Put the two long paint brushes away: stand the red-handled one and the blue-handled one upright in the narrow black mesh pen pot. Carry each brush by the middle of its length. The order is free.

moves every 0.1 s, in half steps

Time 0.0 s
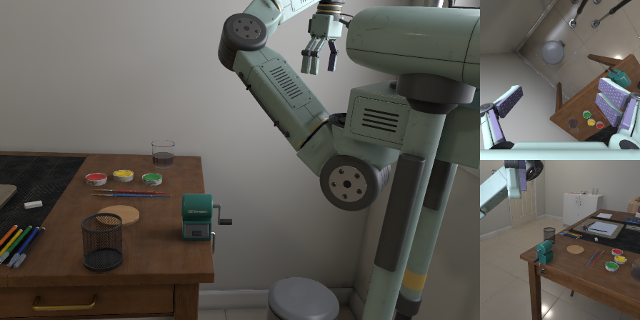C520 R558530528500600500439500420120e502512471

R500500500500500500460
R488508500500498500460
R469520500500496500460
R445536501500494500460
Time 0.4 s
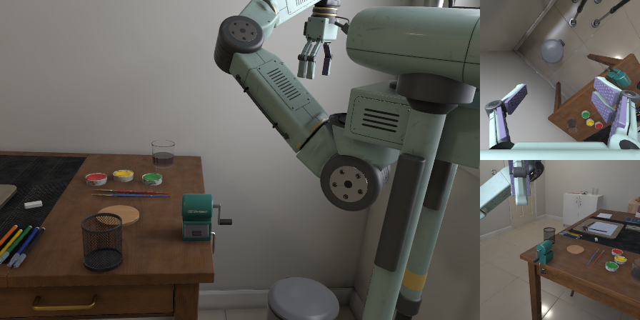C520 R554532528500600500441500419105e500513470

R423550504500492500460
R409560506500488500460
R407562507500486500460
R406562509500486500460
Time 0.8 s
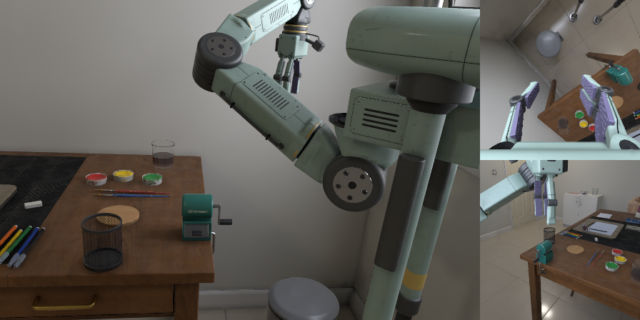C520 R535545530500600500448501414069e490522463

R406560509500486500460
R406560509500486500500
R408560509500484500500
R406560509500484502500e479514459
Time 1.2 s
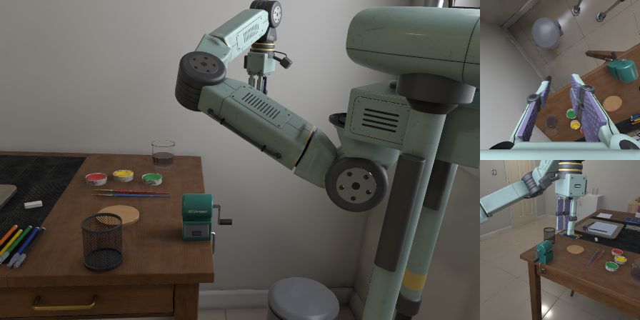C520 R515558533501600500458501409034e482531457

R410558508500484502500e487500458
R409556506500484502500e485512466
R405558505500482502500
R407558505500482500500
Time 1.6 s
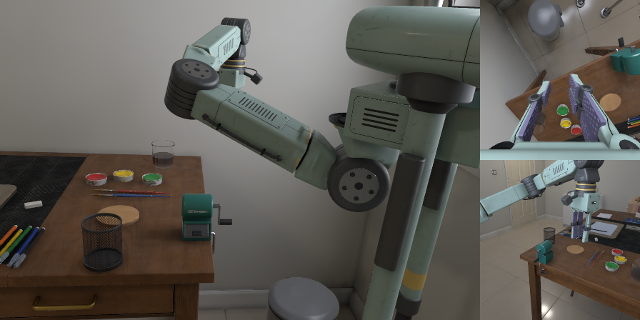C520 R495570534500600500469500405034e479534450

R407556503500482500500
R406556501500482502500
R408556499500482502500
R407556497500482502500
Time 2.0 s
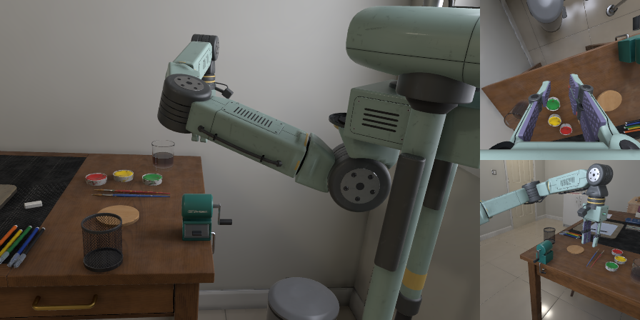C520 R476582535501600500482500402034e476541447

R405556495500482502500
R404556491500482502500
R404556489502482502500
R405556487500482502500
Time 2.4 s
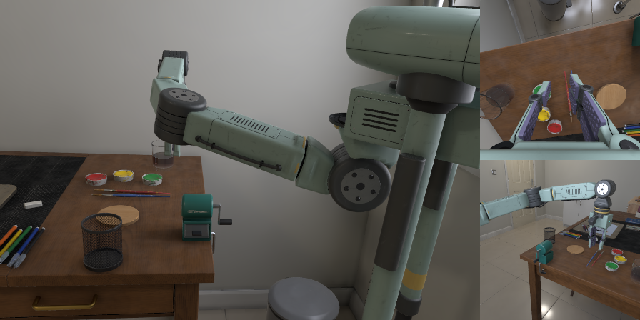C520 R455594533500600500495500400034e474547446

R405556487500482502500
R409556484500484502500
R410556480500484502500
R416556479500486502500
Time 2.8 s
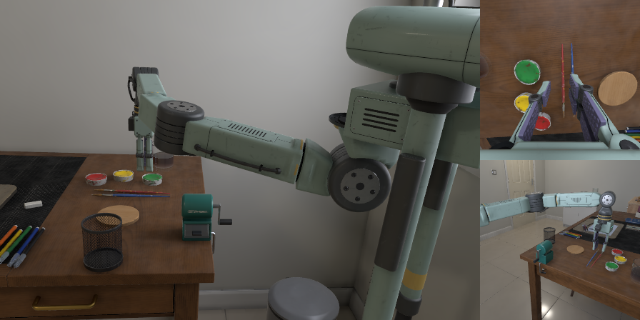C520 R436607529500600499507499400034e473553448

R431552482502492502500
R450542486
R467534488500498502500
R485522495
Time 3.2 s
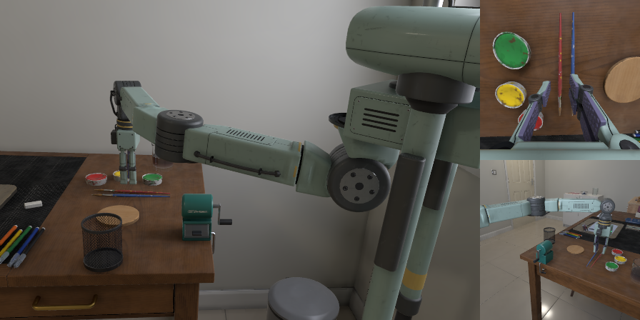C520 R426615526500600500510500401034e473558449

R494514499
R498508500
hold
hold
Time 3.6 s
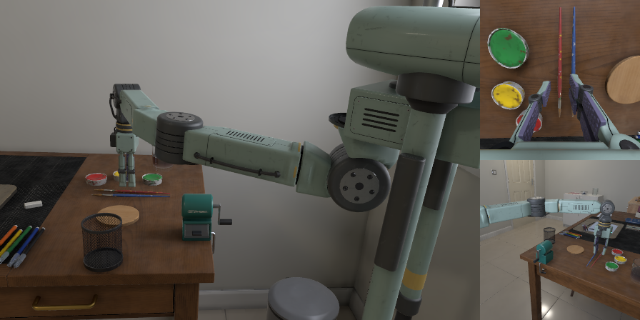C520 R426617526500600500510500401034e473559449

R500502500500500500482
R500514500
R502528502
R502534502
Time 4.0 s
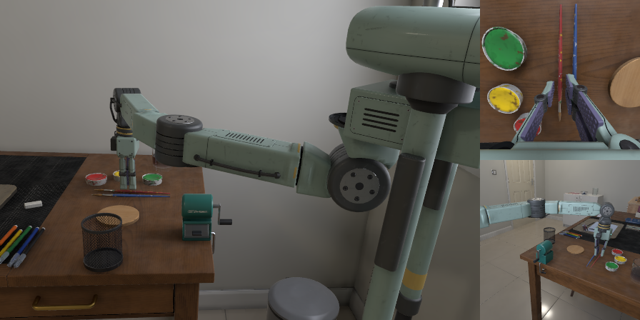C520 R426621527500600500510500401017e473561449

R500532500
R500524500
R500516500
hold
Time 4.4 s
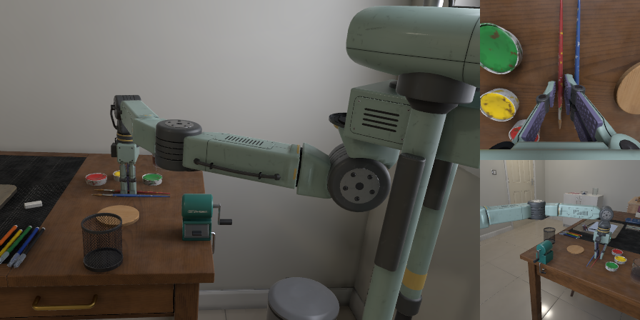C520 R426625527500600500510500401016e473563449

R500504500
R500504500500500500492
R500504500500500500492
R500506500500500500493
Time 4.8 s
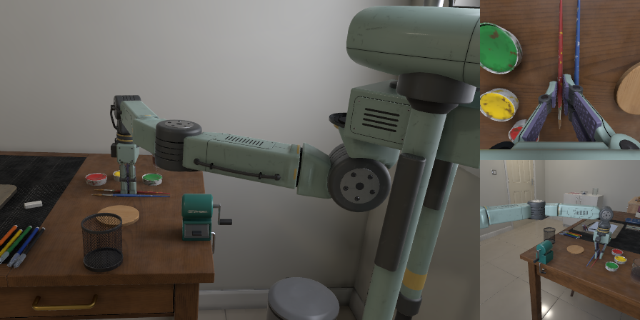C520 R426625527500600500510500401009e473563449

R500504500500500500495
hold
hold
hold
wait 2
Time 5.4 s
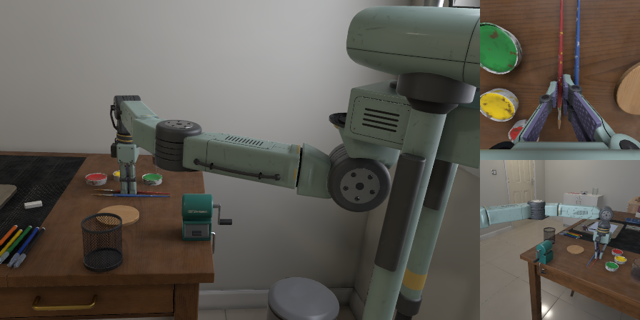C520 R426625526500600500510500401008e473563449

hold
R500484500
R499460496
R495426485500502502500
R490406469501506506500
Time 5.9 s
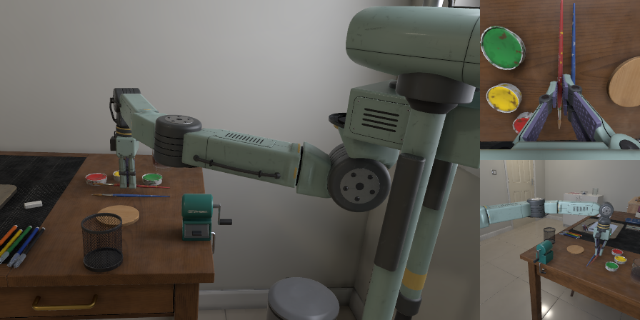C520 R425617525499600500510500400008e473559447

R486400450503510514500
R484404432504514522500
R485412417505518525500
R487420409508520529500
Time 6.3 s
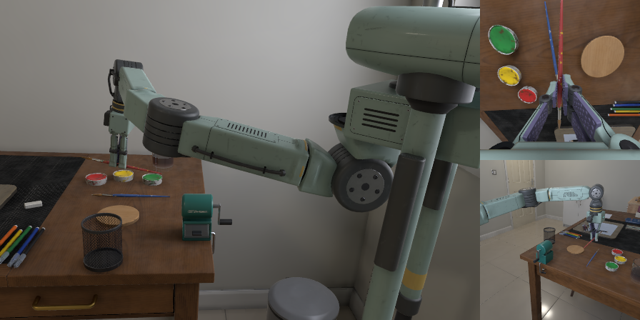C520 R422597512484599504500504400008e472548429

R491434406508522531500
R494442401508522531500e529482363
R500448400509522533500e539494363
R504452399509522535500e551500363
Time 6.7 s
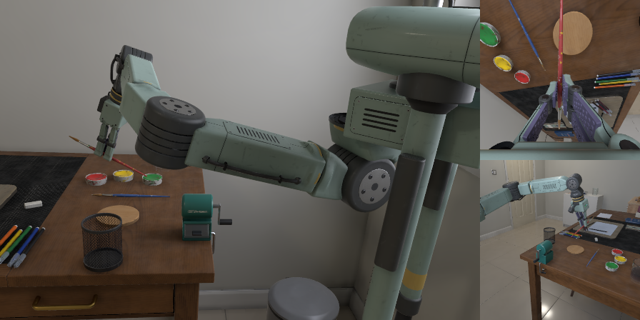C520 R421584491463591516482509402008e477543399

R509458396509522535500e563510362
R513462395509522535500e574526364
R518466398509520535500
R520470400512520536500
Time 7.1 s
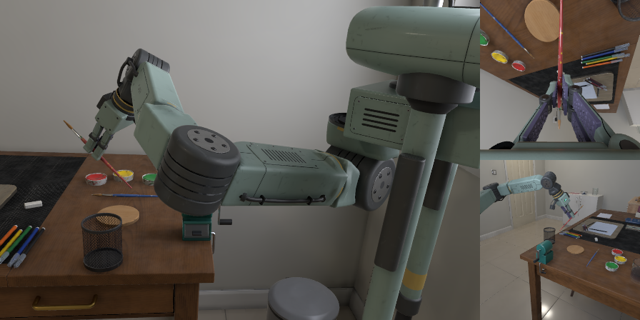C520 R423575469443577529464509407008e492548370

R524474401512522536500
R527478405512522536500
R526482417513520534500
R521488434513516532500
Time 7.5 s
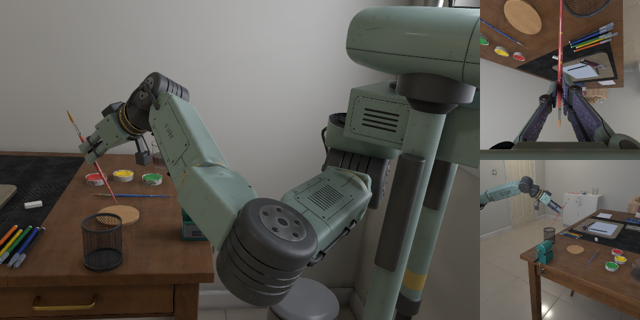C520 R428570449431557545448506414008e516564349

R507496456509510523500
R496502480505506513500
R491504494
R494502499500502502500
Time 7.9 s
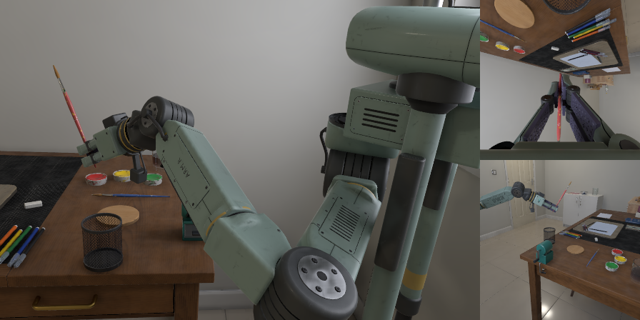C520 R429570443428546551443503418004e525574345

hold
hold
hold
R506514511496498493500
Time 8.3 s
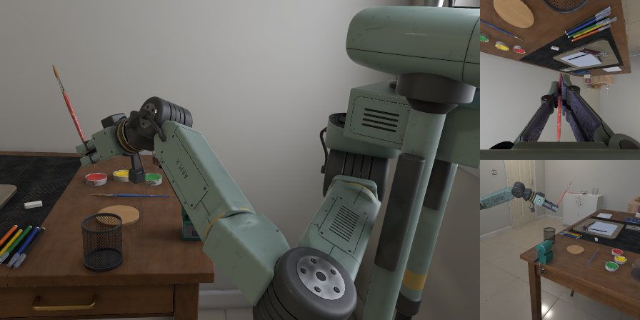C520 R428570443428546552443503418003e524574345

R512528520494496483500
R517540531494492471500
R517544535494488462500
R518552539493484457500
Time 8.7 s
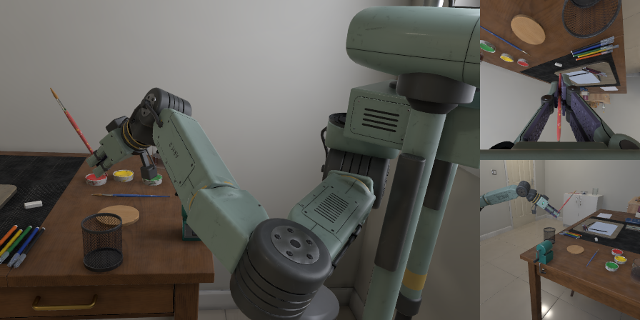C520 R432578450437564545450511414003e517566348

R519554535492480453500
R521556532492476453500
R523558532490476453500
R523560530489474455500
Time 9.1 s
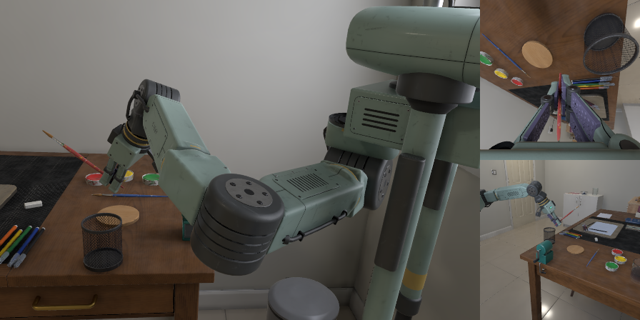C520 R436591457456585531471519406003e504557357

R524562528486472454500
R526564525485470456500
R525566521485470458500
R526568519484470460500
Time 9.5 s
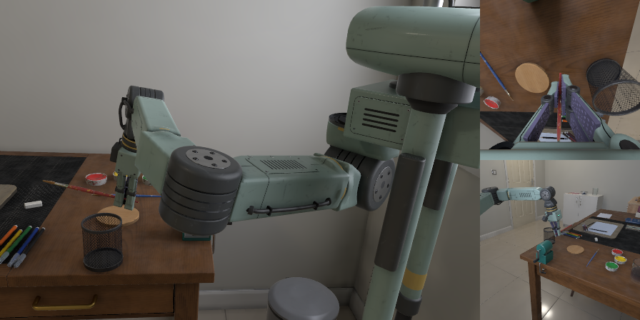C520 R442605462481597513498513401003e492552370

R524568516482472463500
R519566510484476471500
R511560506485480479500
R506552501491488488500e484528520
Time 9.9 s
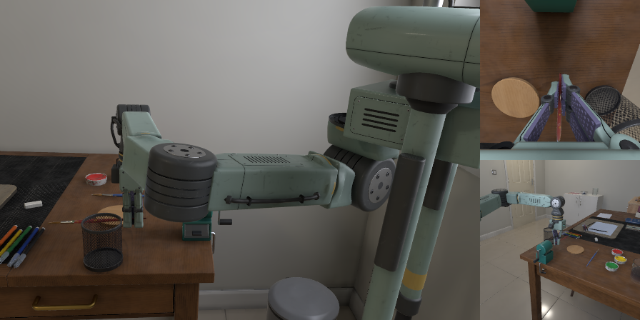C520 R445618464499600500516500401003e484554381

R502544500
R500532500
R500518502
R500508500
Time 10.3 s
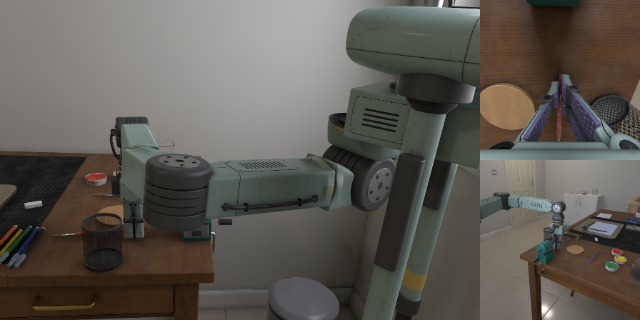C520 R445624464500600500516500401003e483559382

R500504500500502502516
hold
R500500500500500500500
hold
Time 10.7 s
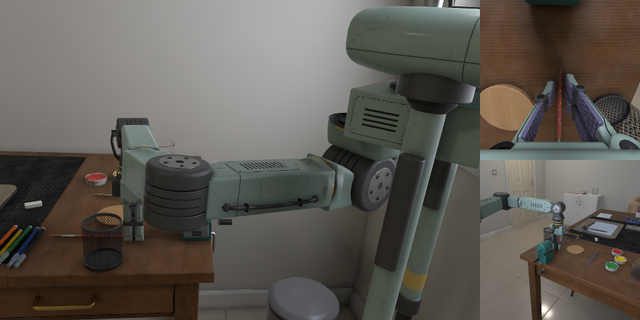C520 R445624464500600500516500401022e483559382

hold
hold
R498498498
R487484499
R471468496500502500500
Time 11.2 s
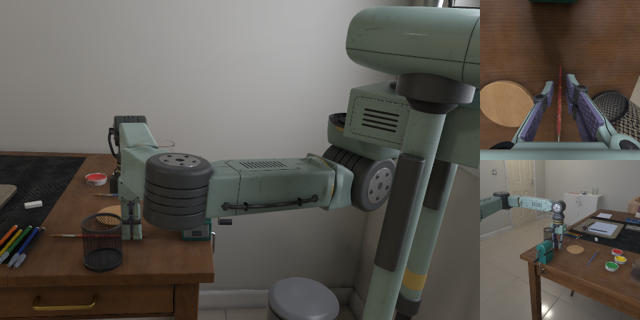C520 R444622464500600500516500401022e483558382

R439462490
R411468486500502500500
R414480487500502500500
R431488490
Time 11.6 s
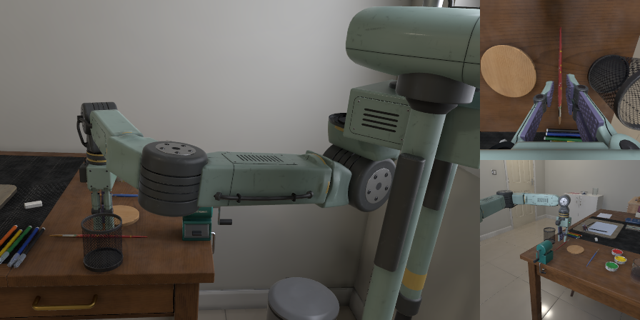C520 R427616461501600500514500401022e480556387

R458496494500502502500
R477500497
R489500498
hold
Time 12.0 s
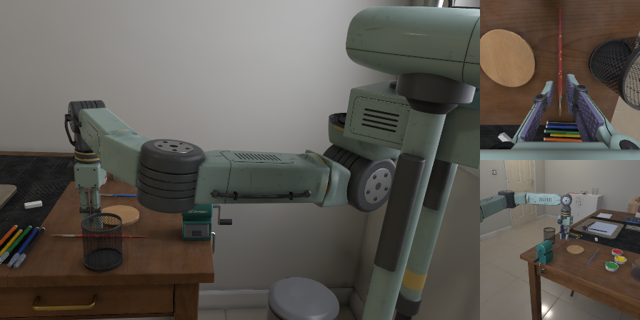C520 R422616461500600500513500401022e479556390

hold
hold
R498516498
R495530497500498500500
R495538497
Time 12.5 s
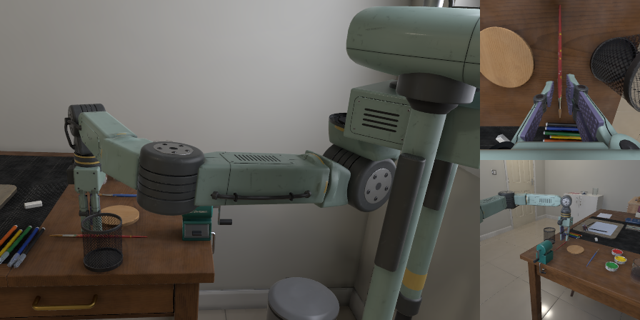C520 R422619460500600500514500401022e479557390

R498536498
R498526500
R500516500
R500506500
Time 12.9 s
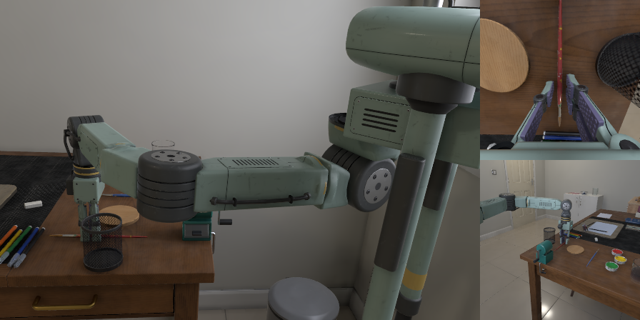C520 R421624460500600500514500401022e478560390

hold
R500502500500500500478
hold
hold
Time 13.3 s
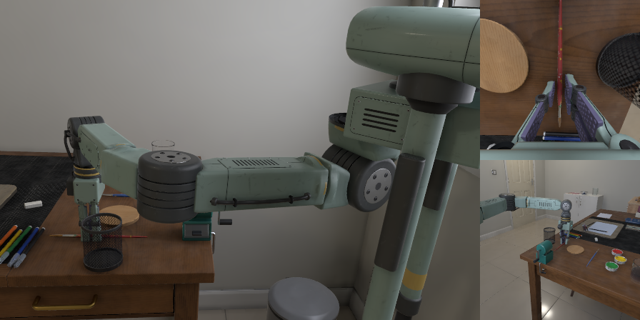C520 R421625460500600500514500401015e478560390

hold
hold
hold
hold
hold
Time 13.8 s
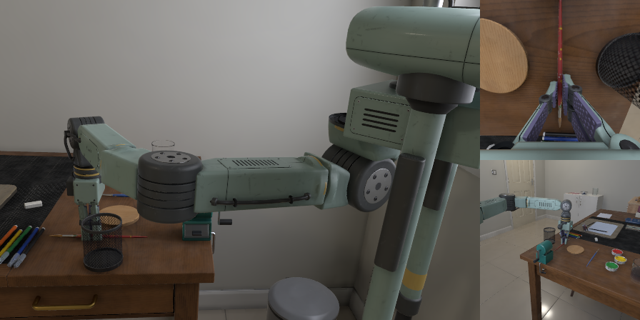C520 R421625460500600500514500401008e478560390

R500482500
R500460500
R499430496498500502500
R498412492497500507500
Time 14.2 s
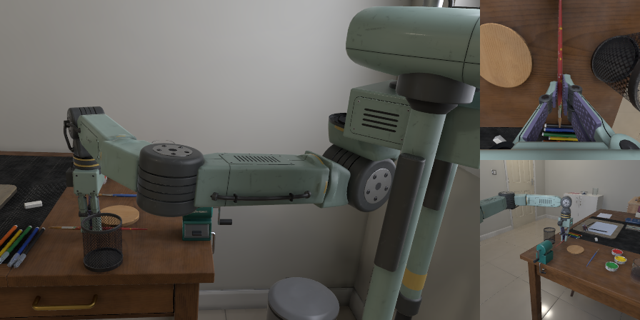C520 R421617460499600500514500401008e479556390

R499404486497500515500
R500402480495498524500
R503408477494494530500
R507420474492492532500
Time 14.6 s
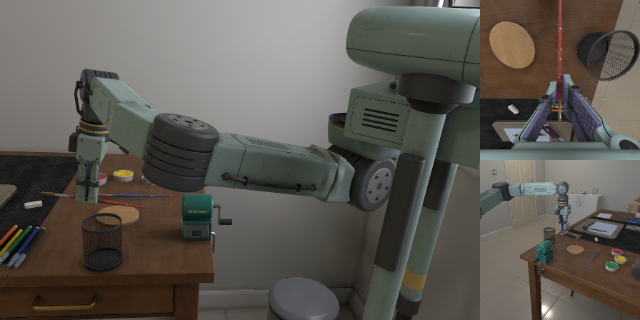C520 R422596456483598496516499401008e484544384

R513432473491492535500
R517438472491490535500
R521444473491488535500e533470471
R521450475491488535500e523494473
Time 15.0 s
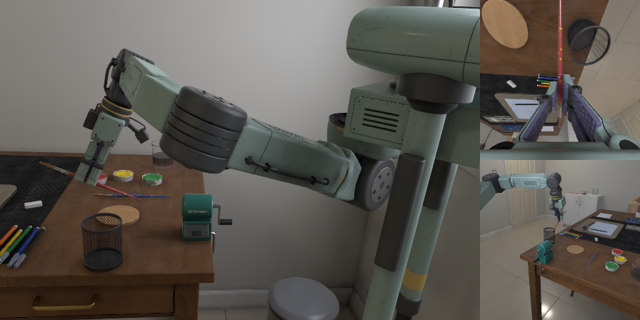C520 R425583450459590489524499403008e492534377

R521456475489488535500e524490477
R523456473487488535500e529472482
R525458472487488535500e530466486
R523464471489490535500e521486485
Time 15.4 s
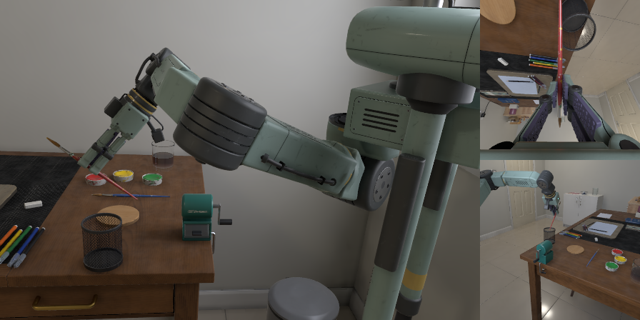C520 R430573445438575478532499405008e497530373

R518468470487488535500e509504486
R510474467486488533500e508500490
R493484467488490529500
R481494465489490527500
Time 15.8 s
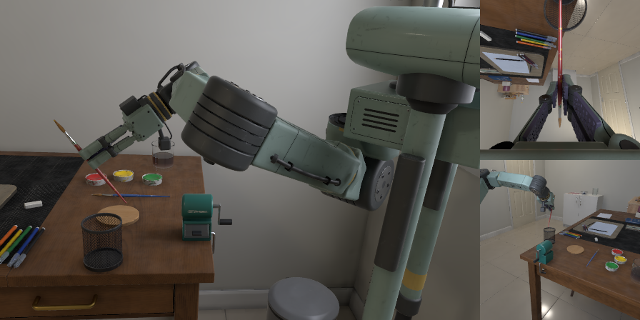C520 R432568438424556467539499408008e500529370

R472502471491494518500
R472508481496498509500
R481506488499498504500
R493502495
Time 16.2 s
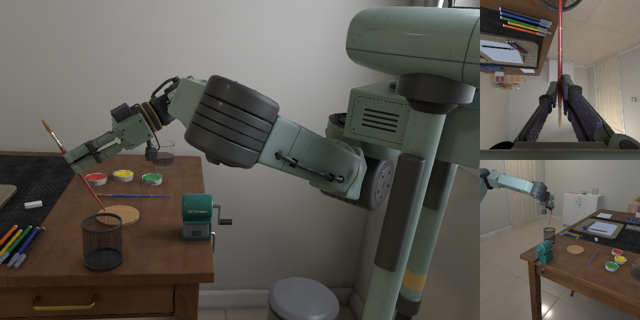C520 R426569433420547463543500410008e500529370

hold
hold
hold
R505526503
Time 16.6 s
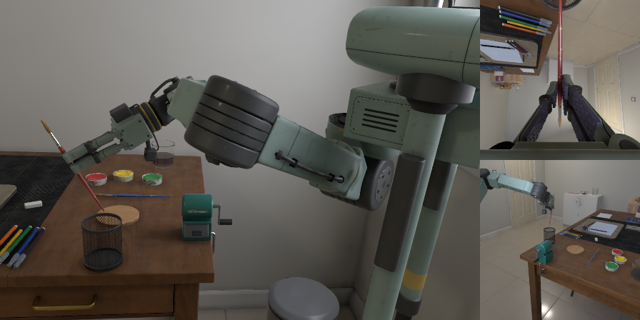C520 R426569433420547462543500410008e500529370

R509552506
R516576509e478534502
R520586510e475540505
R522588510e473540510
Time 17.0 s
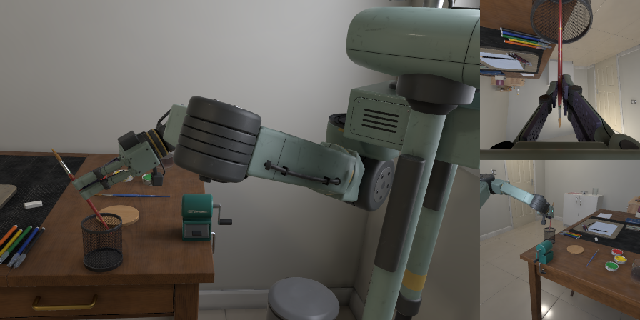C520 R430585435420547463543500410008e496535371

R520578510e475534509
R516562509e479528508
R509542506e485522507
R505524503
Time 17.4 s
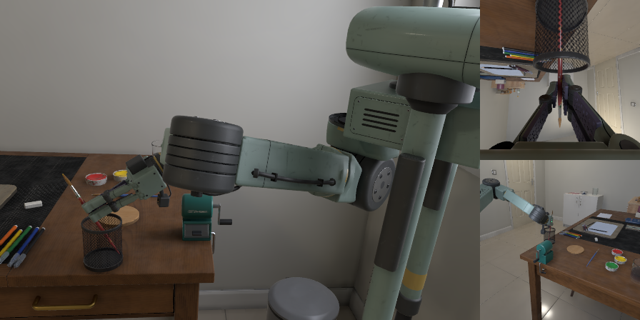C520 R432597437420547462543500410008e492541373

R504512501500500500514
R502504500
hold
hold
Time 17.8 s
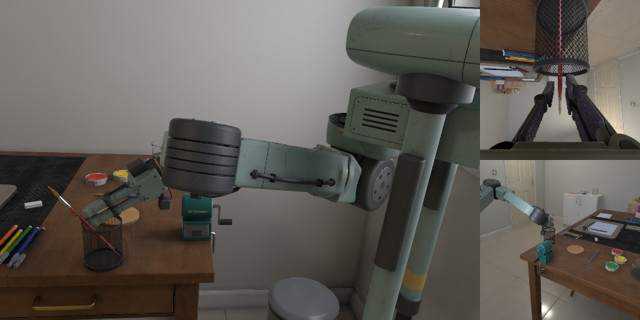C520 R433598437420547463543500410022e491542374

hold
R500500500
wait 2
R504494509501500496500
R505486524504500491500
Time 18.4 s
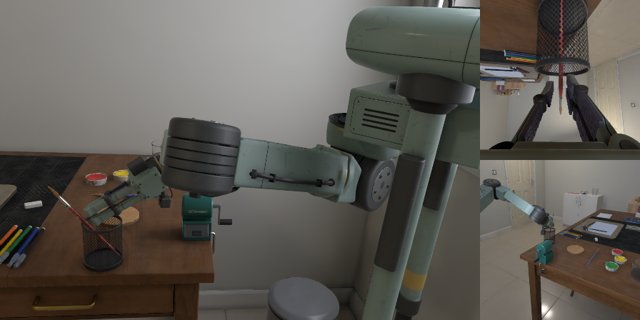C520 R433597438421549463543500410023e491542374

R502480540507502486500
R495478556508504480500
R491480573509506474500
R487482584510506469500e463508550
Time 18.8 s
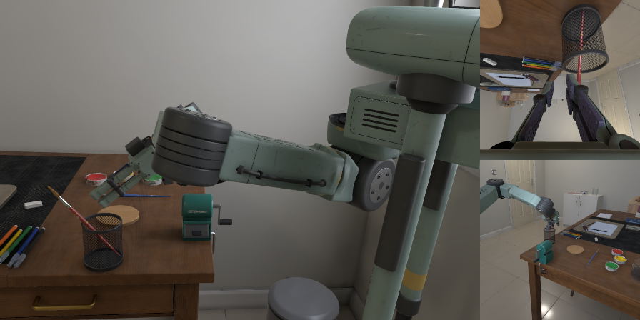C520 R432593451429563468540499408023e487541380

R484488591512506469500
R484494593512508469500
R486502591510508469500
R486506593510510469500
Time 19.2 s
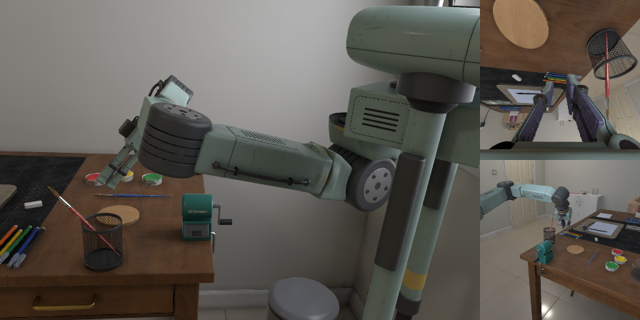C520 R430592470445580477535496406023e479543393

R486512593510510471500
R488518590510508471500
R490526590510508471500e474534573
R490530590510510471500
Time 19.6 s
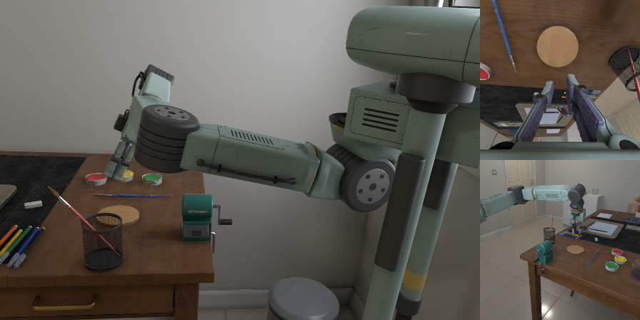C520 R428596490463592485528496404023e473548410

R492536589512510471500
R493540587512510471500
R497546582510510471500
R498552580510510471500
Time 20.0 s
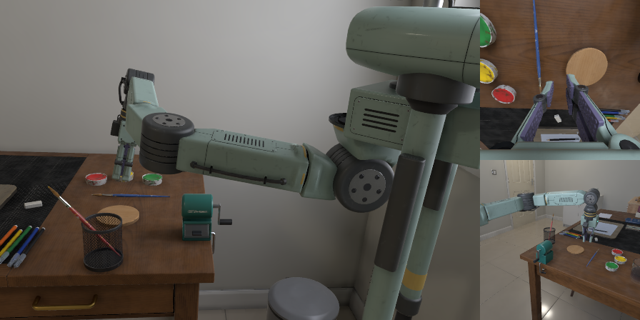C520 R427605508484599494520497402023e471555427

R499550566509508476500
R501546553508506480500
R501536536507506484500
R502526520504504491500
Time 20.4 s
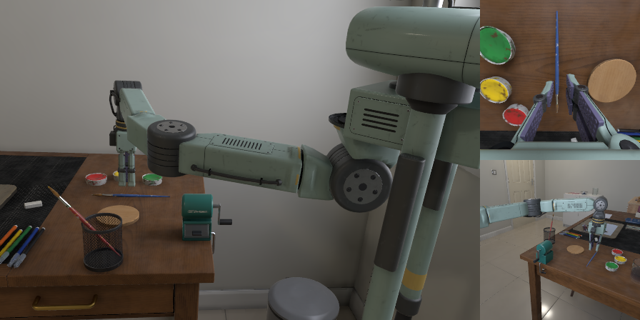C520 R427614518499600499515499401023e471562439

R502516508503502495500
R501510504
R498506502
hold
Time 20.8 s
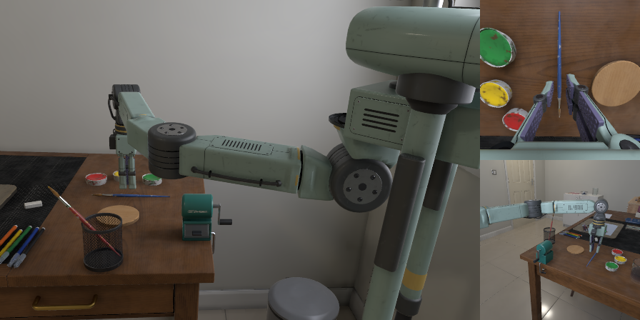C520 R427616519500600500515500401023e471564441

hold
hold
R498514500
R494528501
R496538501500498500500
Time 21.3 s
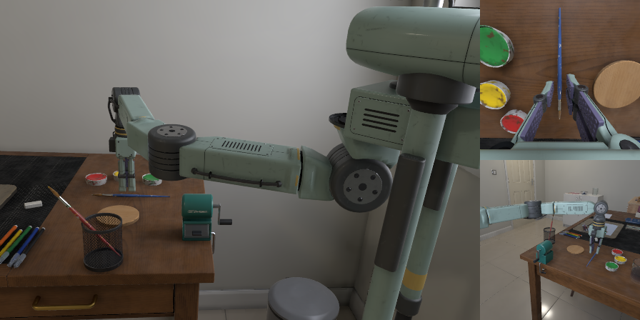C520 R427619519500600500515500401023e471565441

R498534500
R500526500
R500514500
R500508500
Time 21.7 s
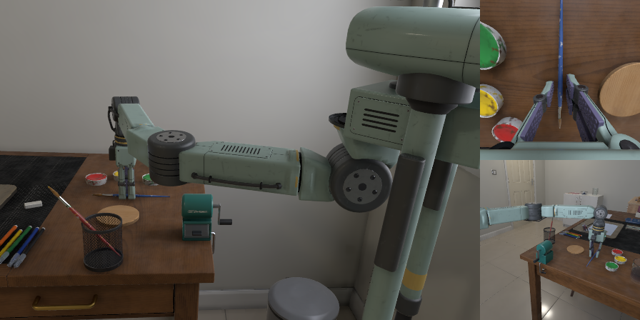C520 R427624520500600500516500401022e471568441

hold
R500502500500500500490
R500502500500500500490
R500502500500500500490
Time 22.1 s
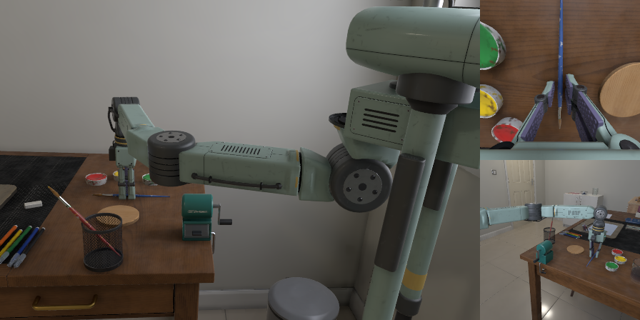C520 R427625520500600500516500401016e471568441

R500502500500500500481
hold
hold
hold
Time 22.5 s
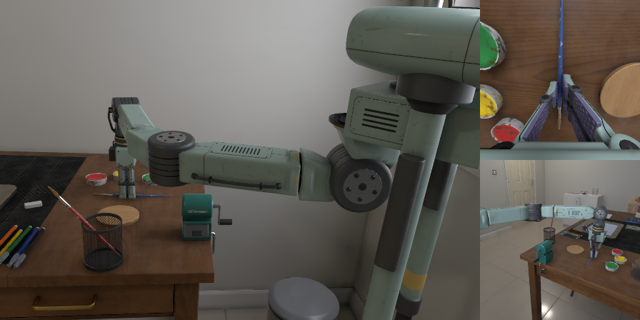C520 R427625520500600500516500401008e471568441

hold
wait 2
R499482496
R502460489
R505434473500502500500
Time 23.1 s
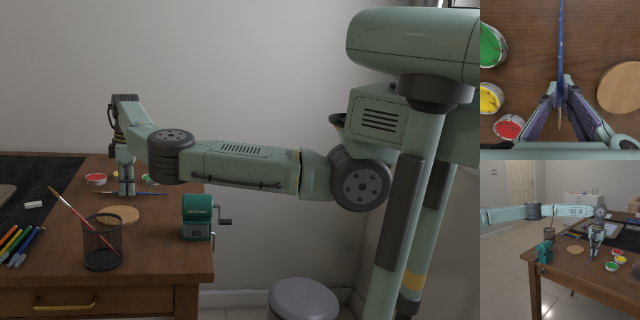C520 R427621518500600500516500401008e471566440

R510422457
R516416438500502498500
R519418423498502500500e500470429
R517422415494502511500e507454415
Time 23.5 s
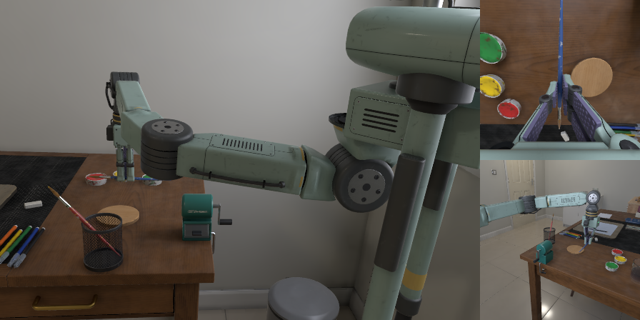C520 R429604506499600500514500401008e470559427

R515430415491502524500e516428411
R518436417488502533500
R517444423487502535500
R513448424486502540500
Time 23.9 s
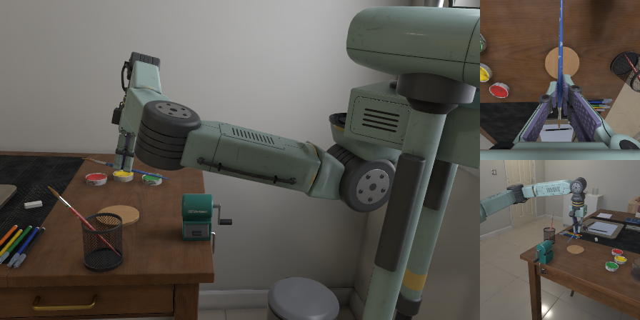C520 R433590489476597494513497401008e475545408

R511450426486502542500
R512452428486502542500
R510456431486502542500
R510458429487502544500e539472441
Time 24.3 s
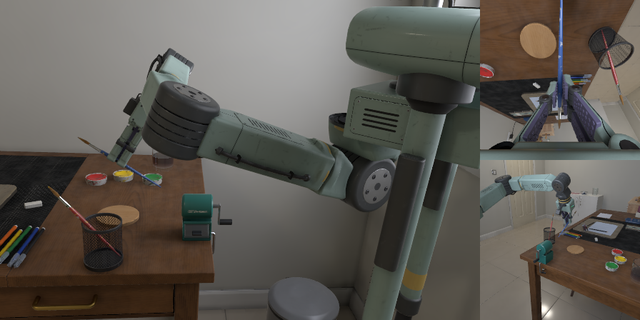C520 R435580473447584486513492401008e483535393

R508460431486500542500e534486446
R506460429485500544500e538482447
R502462430485500544500
R500466429487500544500
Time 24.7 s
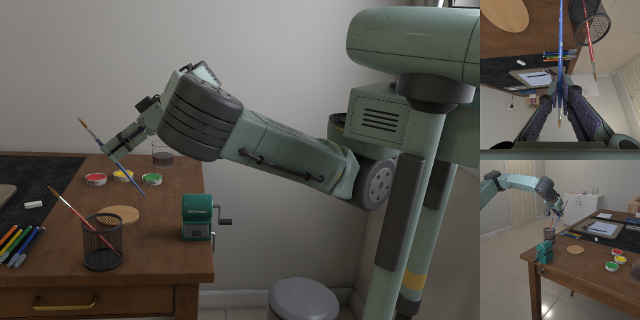C520 R436572459423561480515487402008e491531381

R495468426486500542500
R485480426490500531500
R474494432493500518500
R468506452498500509500
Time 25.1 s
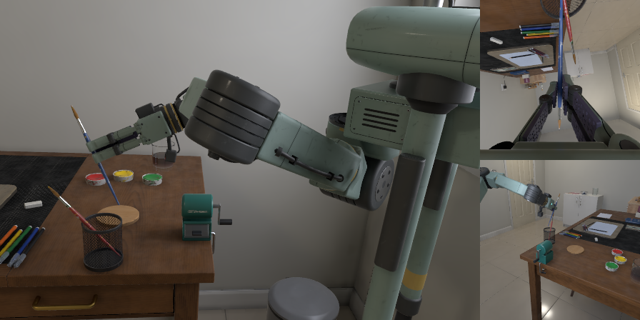C520 R432567443411540477518484403008e501528370

R470512472498500502500
R481510490
R491506496e497510496
hold
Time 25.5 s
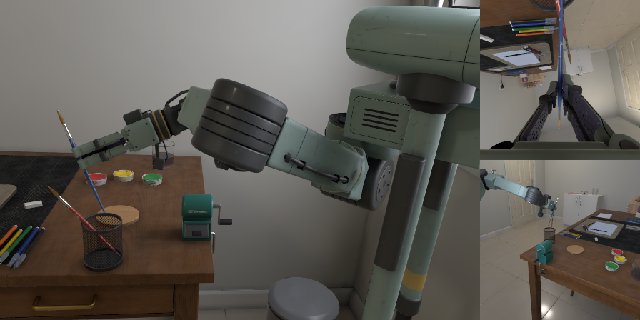C520 R428569440411539476519484403008e503530367

hold
hold
R506524499
R510552498
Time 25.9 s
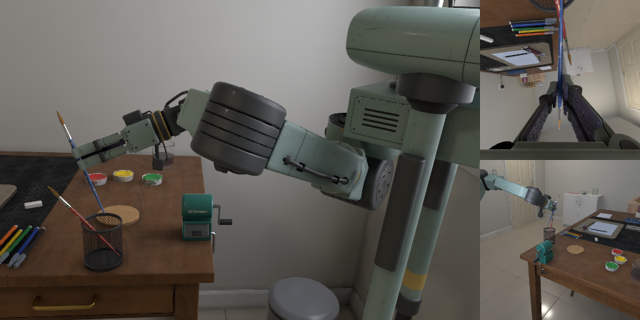C520 R428571439411539476519484403008e502531367

R514574497
R518584496e480542500
R522588496
R520582496
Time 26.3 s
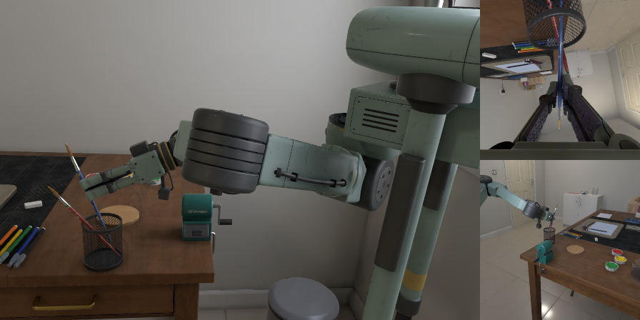C520 R432588439411539476519484403008e498538367

R516562497
R510542498
R506524499
R504512499500500500514
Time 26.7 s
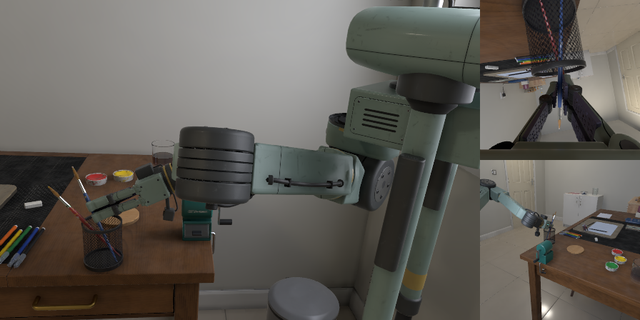C520 R434598438411539476519484403008e496543368

R502504500
hold
hold
hold
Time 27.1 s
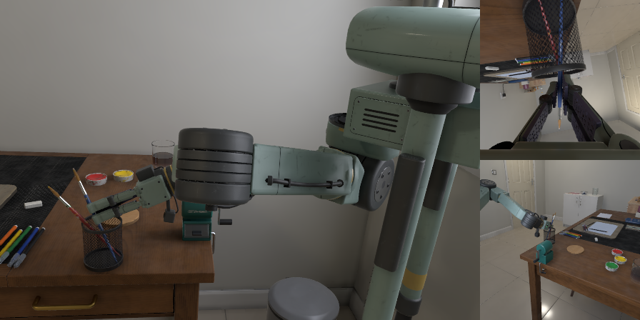C520 R434598438411539476519484403008e496543368

hold
hold
hold
hold
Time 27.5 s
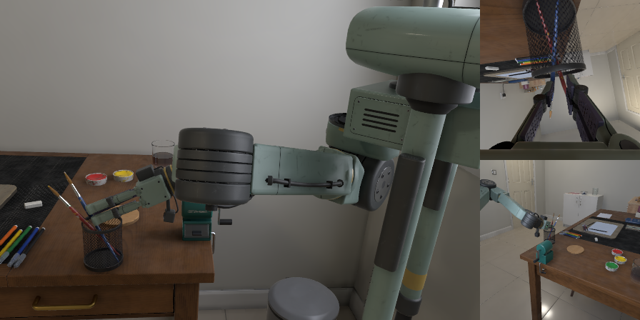C520 R434598438411539476519484403022e496543368

hold
hold
hold
hold
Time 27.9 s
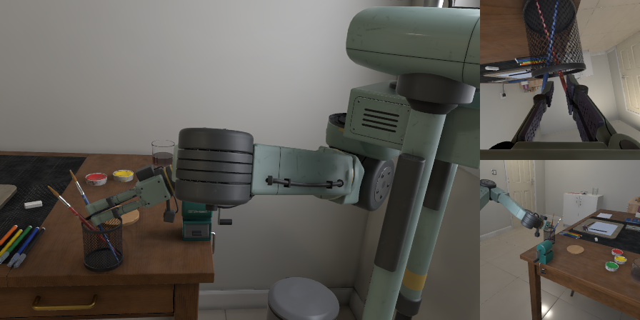C520 R434598438411539476519484403022e496543368

R511488504
R524474507
R533452510e509480496
R535432509500500500540e516472497
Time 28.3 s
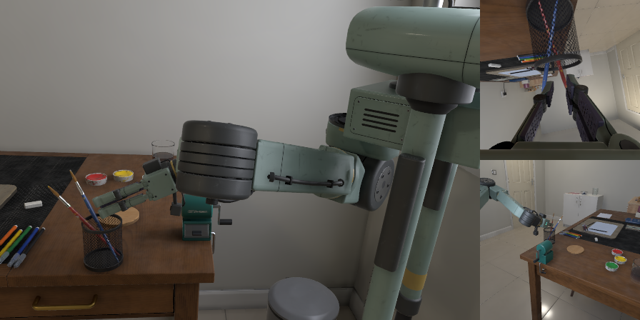C520 R439593439411539477518484403022e497541368

R522414506500500500540e525460493
R507406503500500500540e529458492
R496418499
R491442498
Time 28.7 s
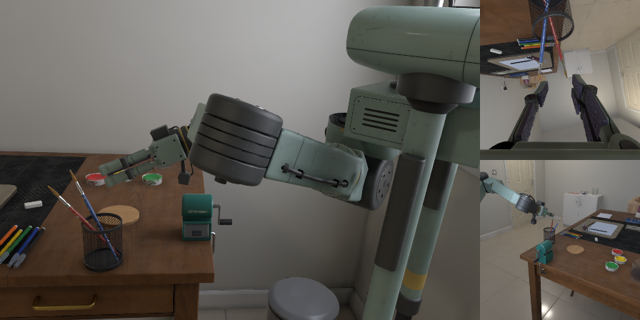C520 R441575440411539477518484403047e502533366

R491466498
hold
hold
hold
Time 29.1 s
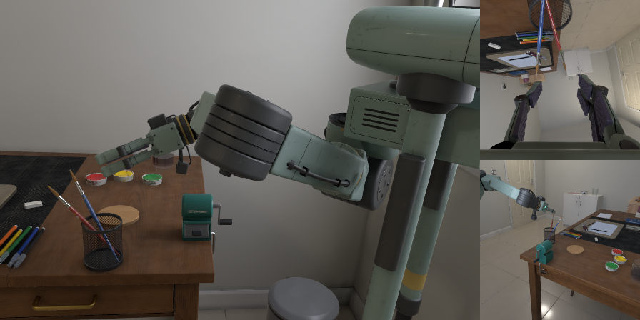C520 R440571440411539477518484403064e504531365

hold
hold
hold
hold
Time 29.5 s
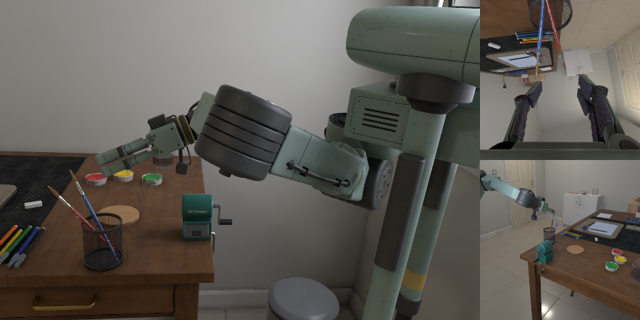C520 R440571440411539477518484403064e504531365

hold
hold
hold
hold
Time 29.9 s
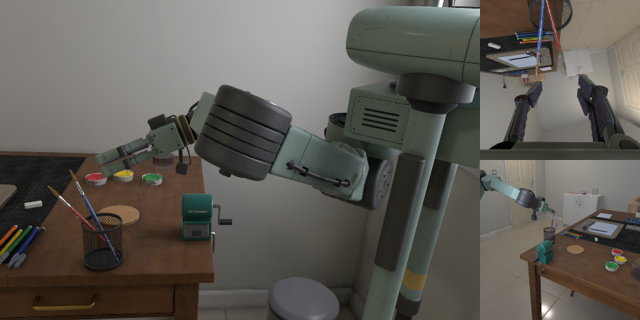C520 R440571440411539477518484403064e504531365

done
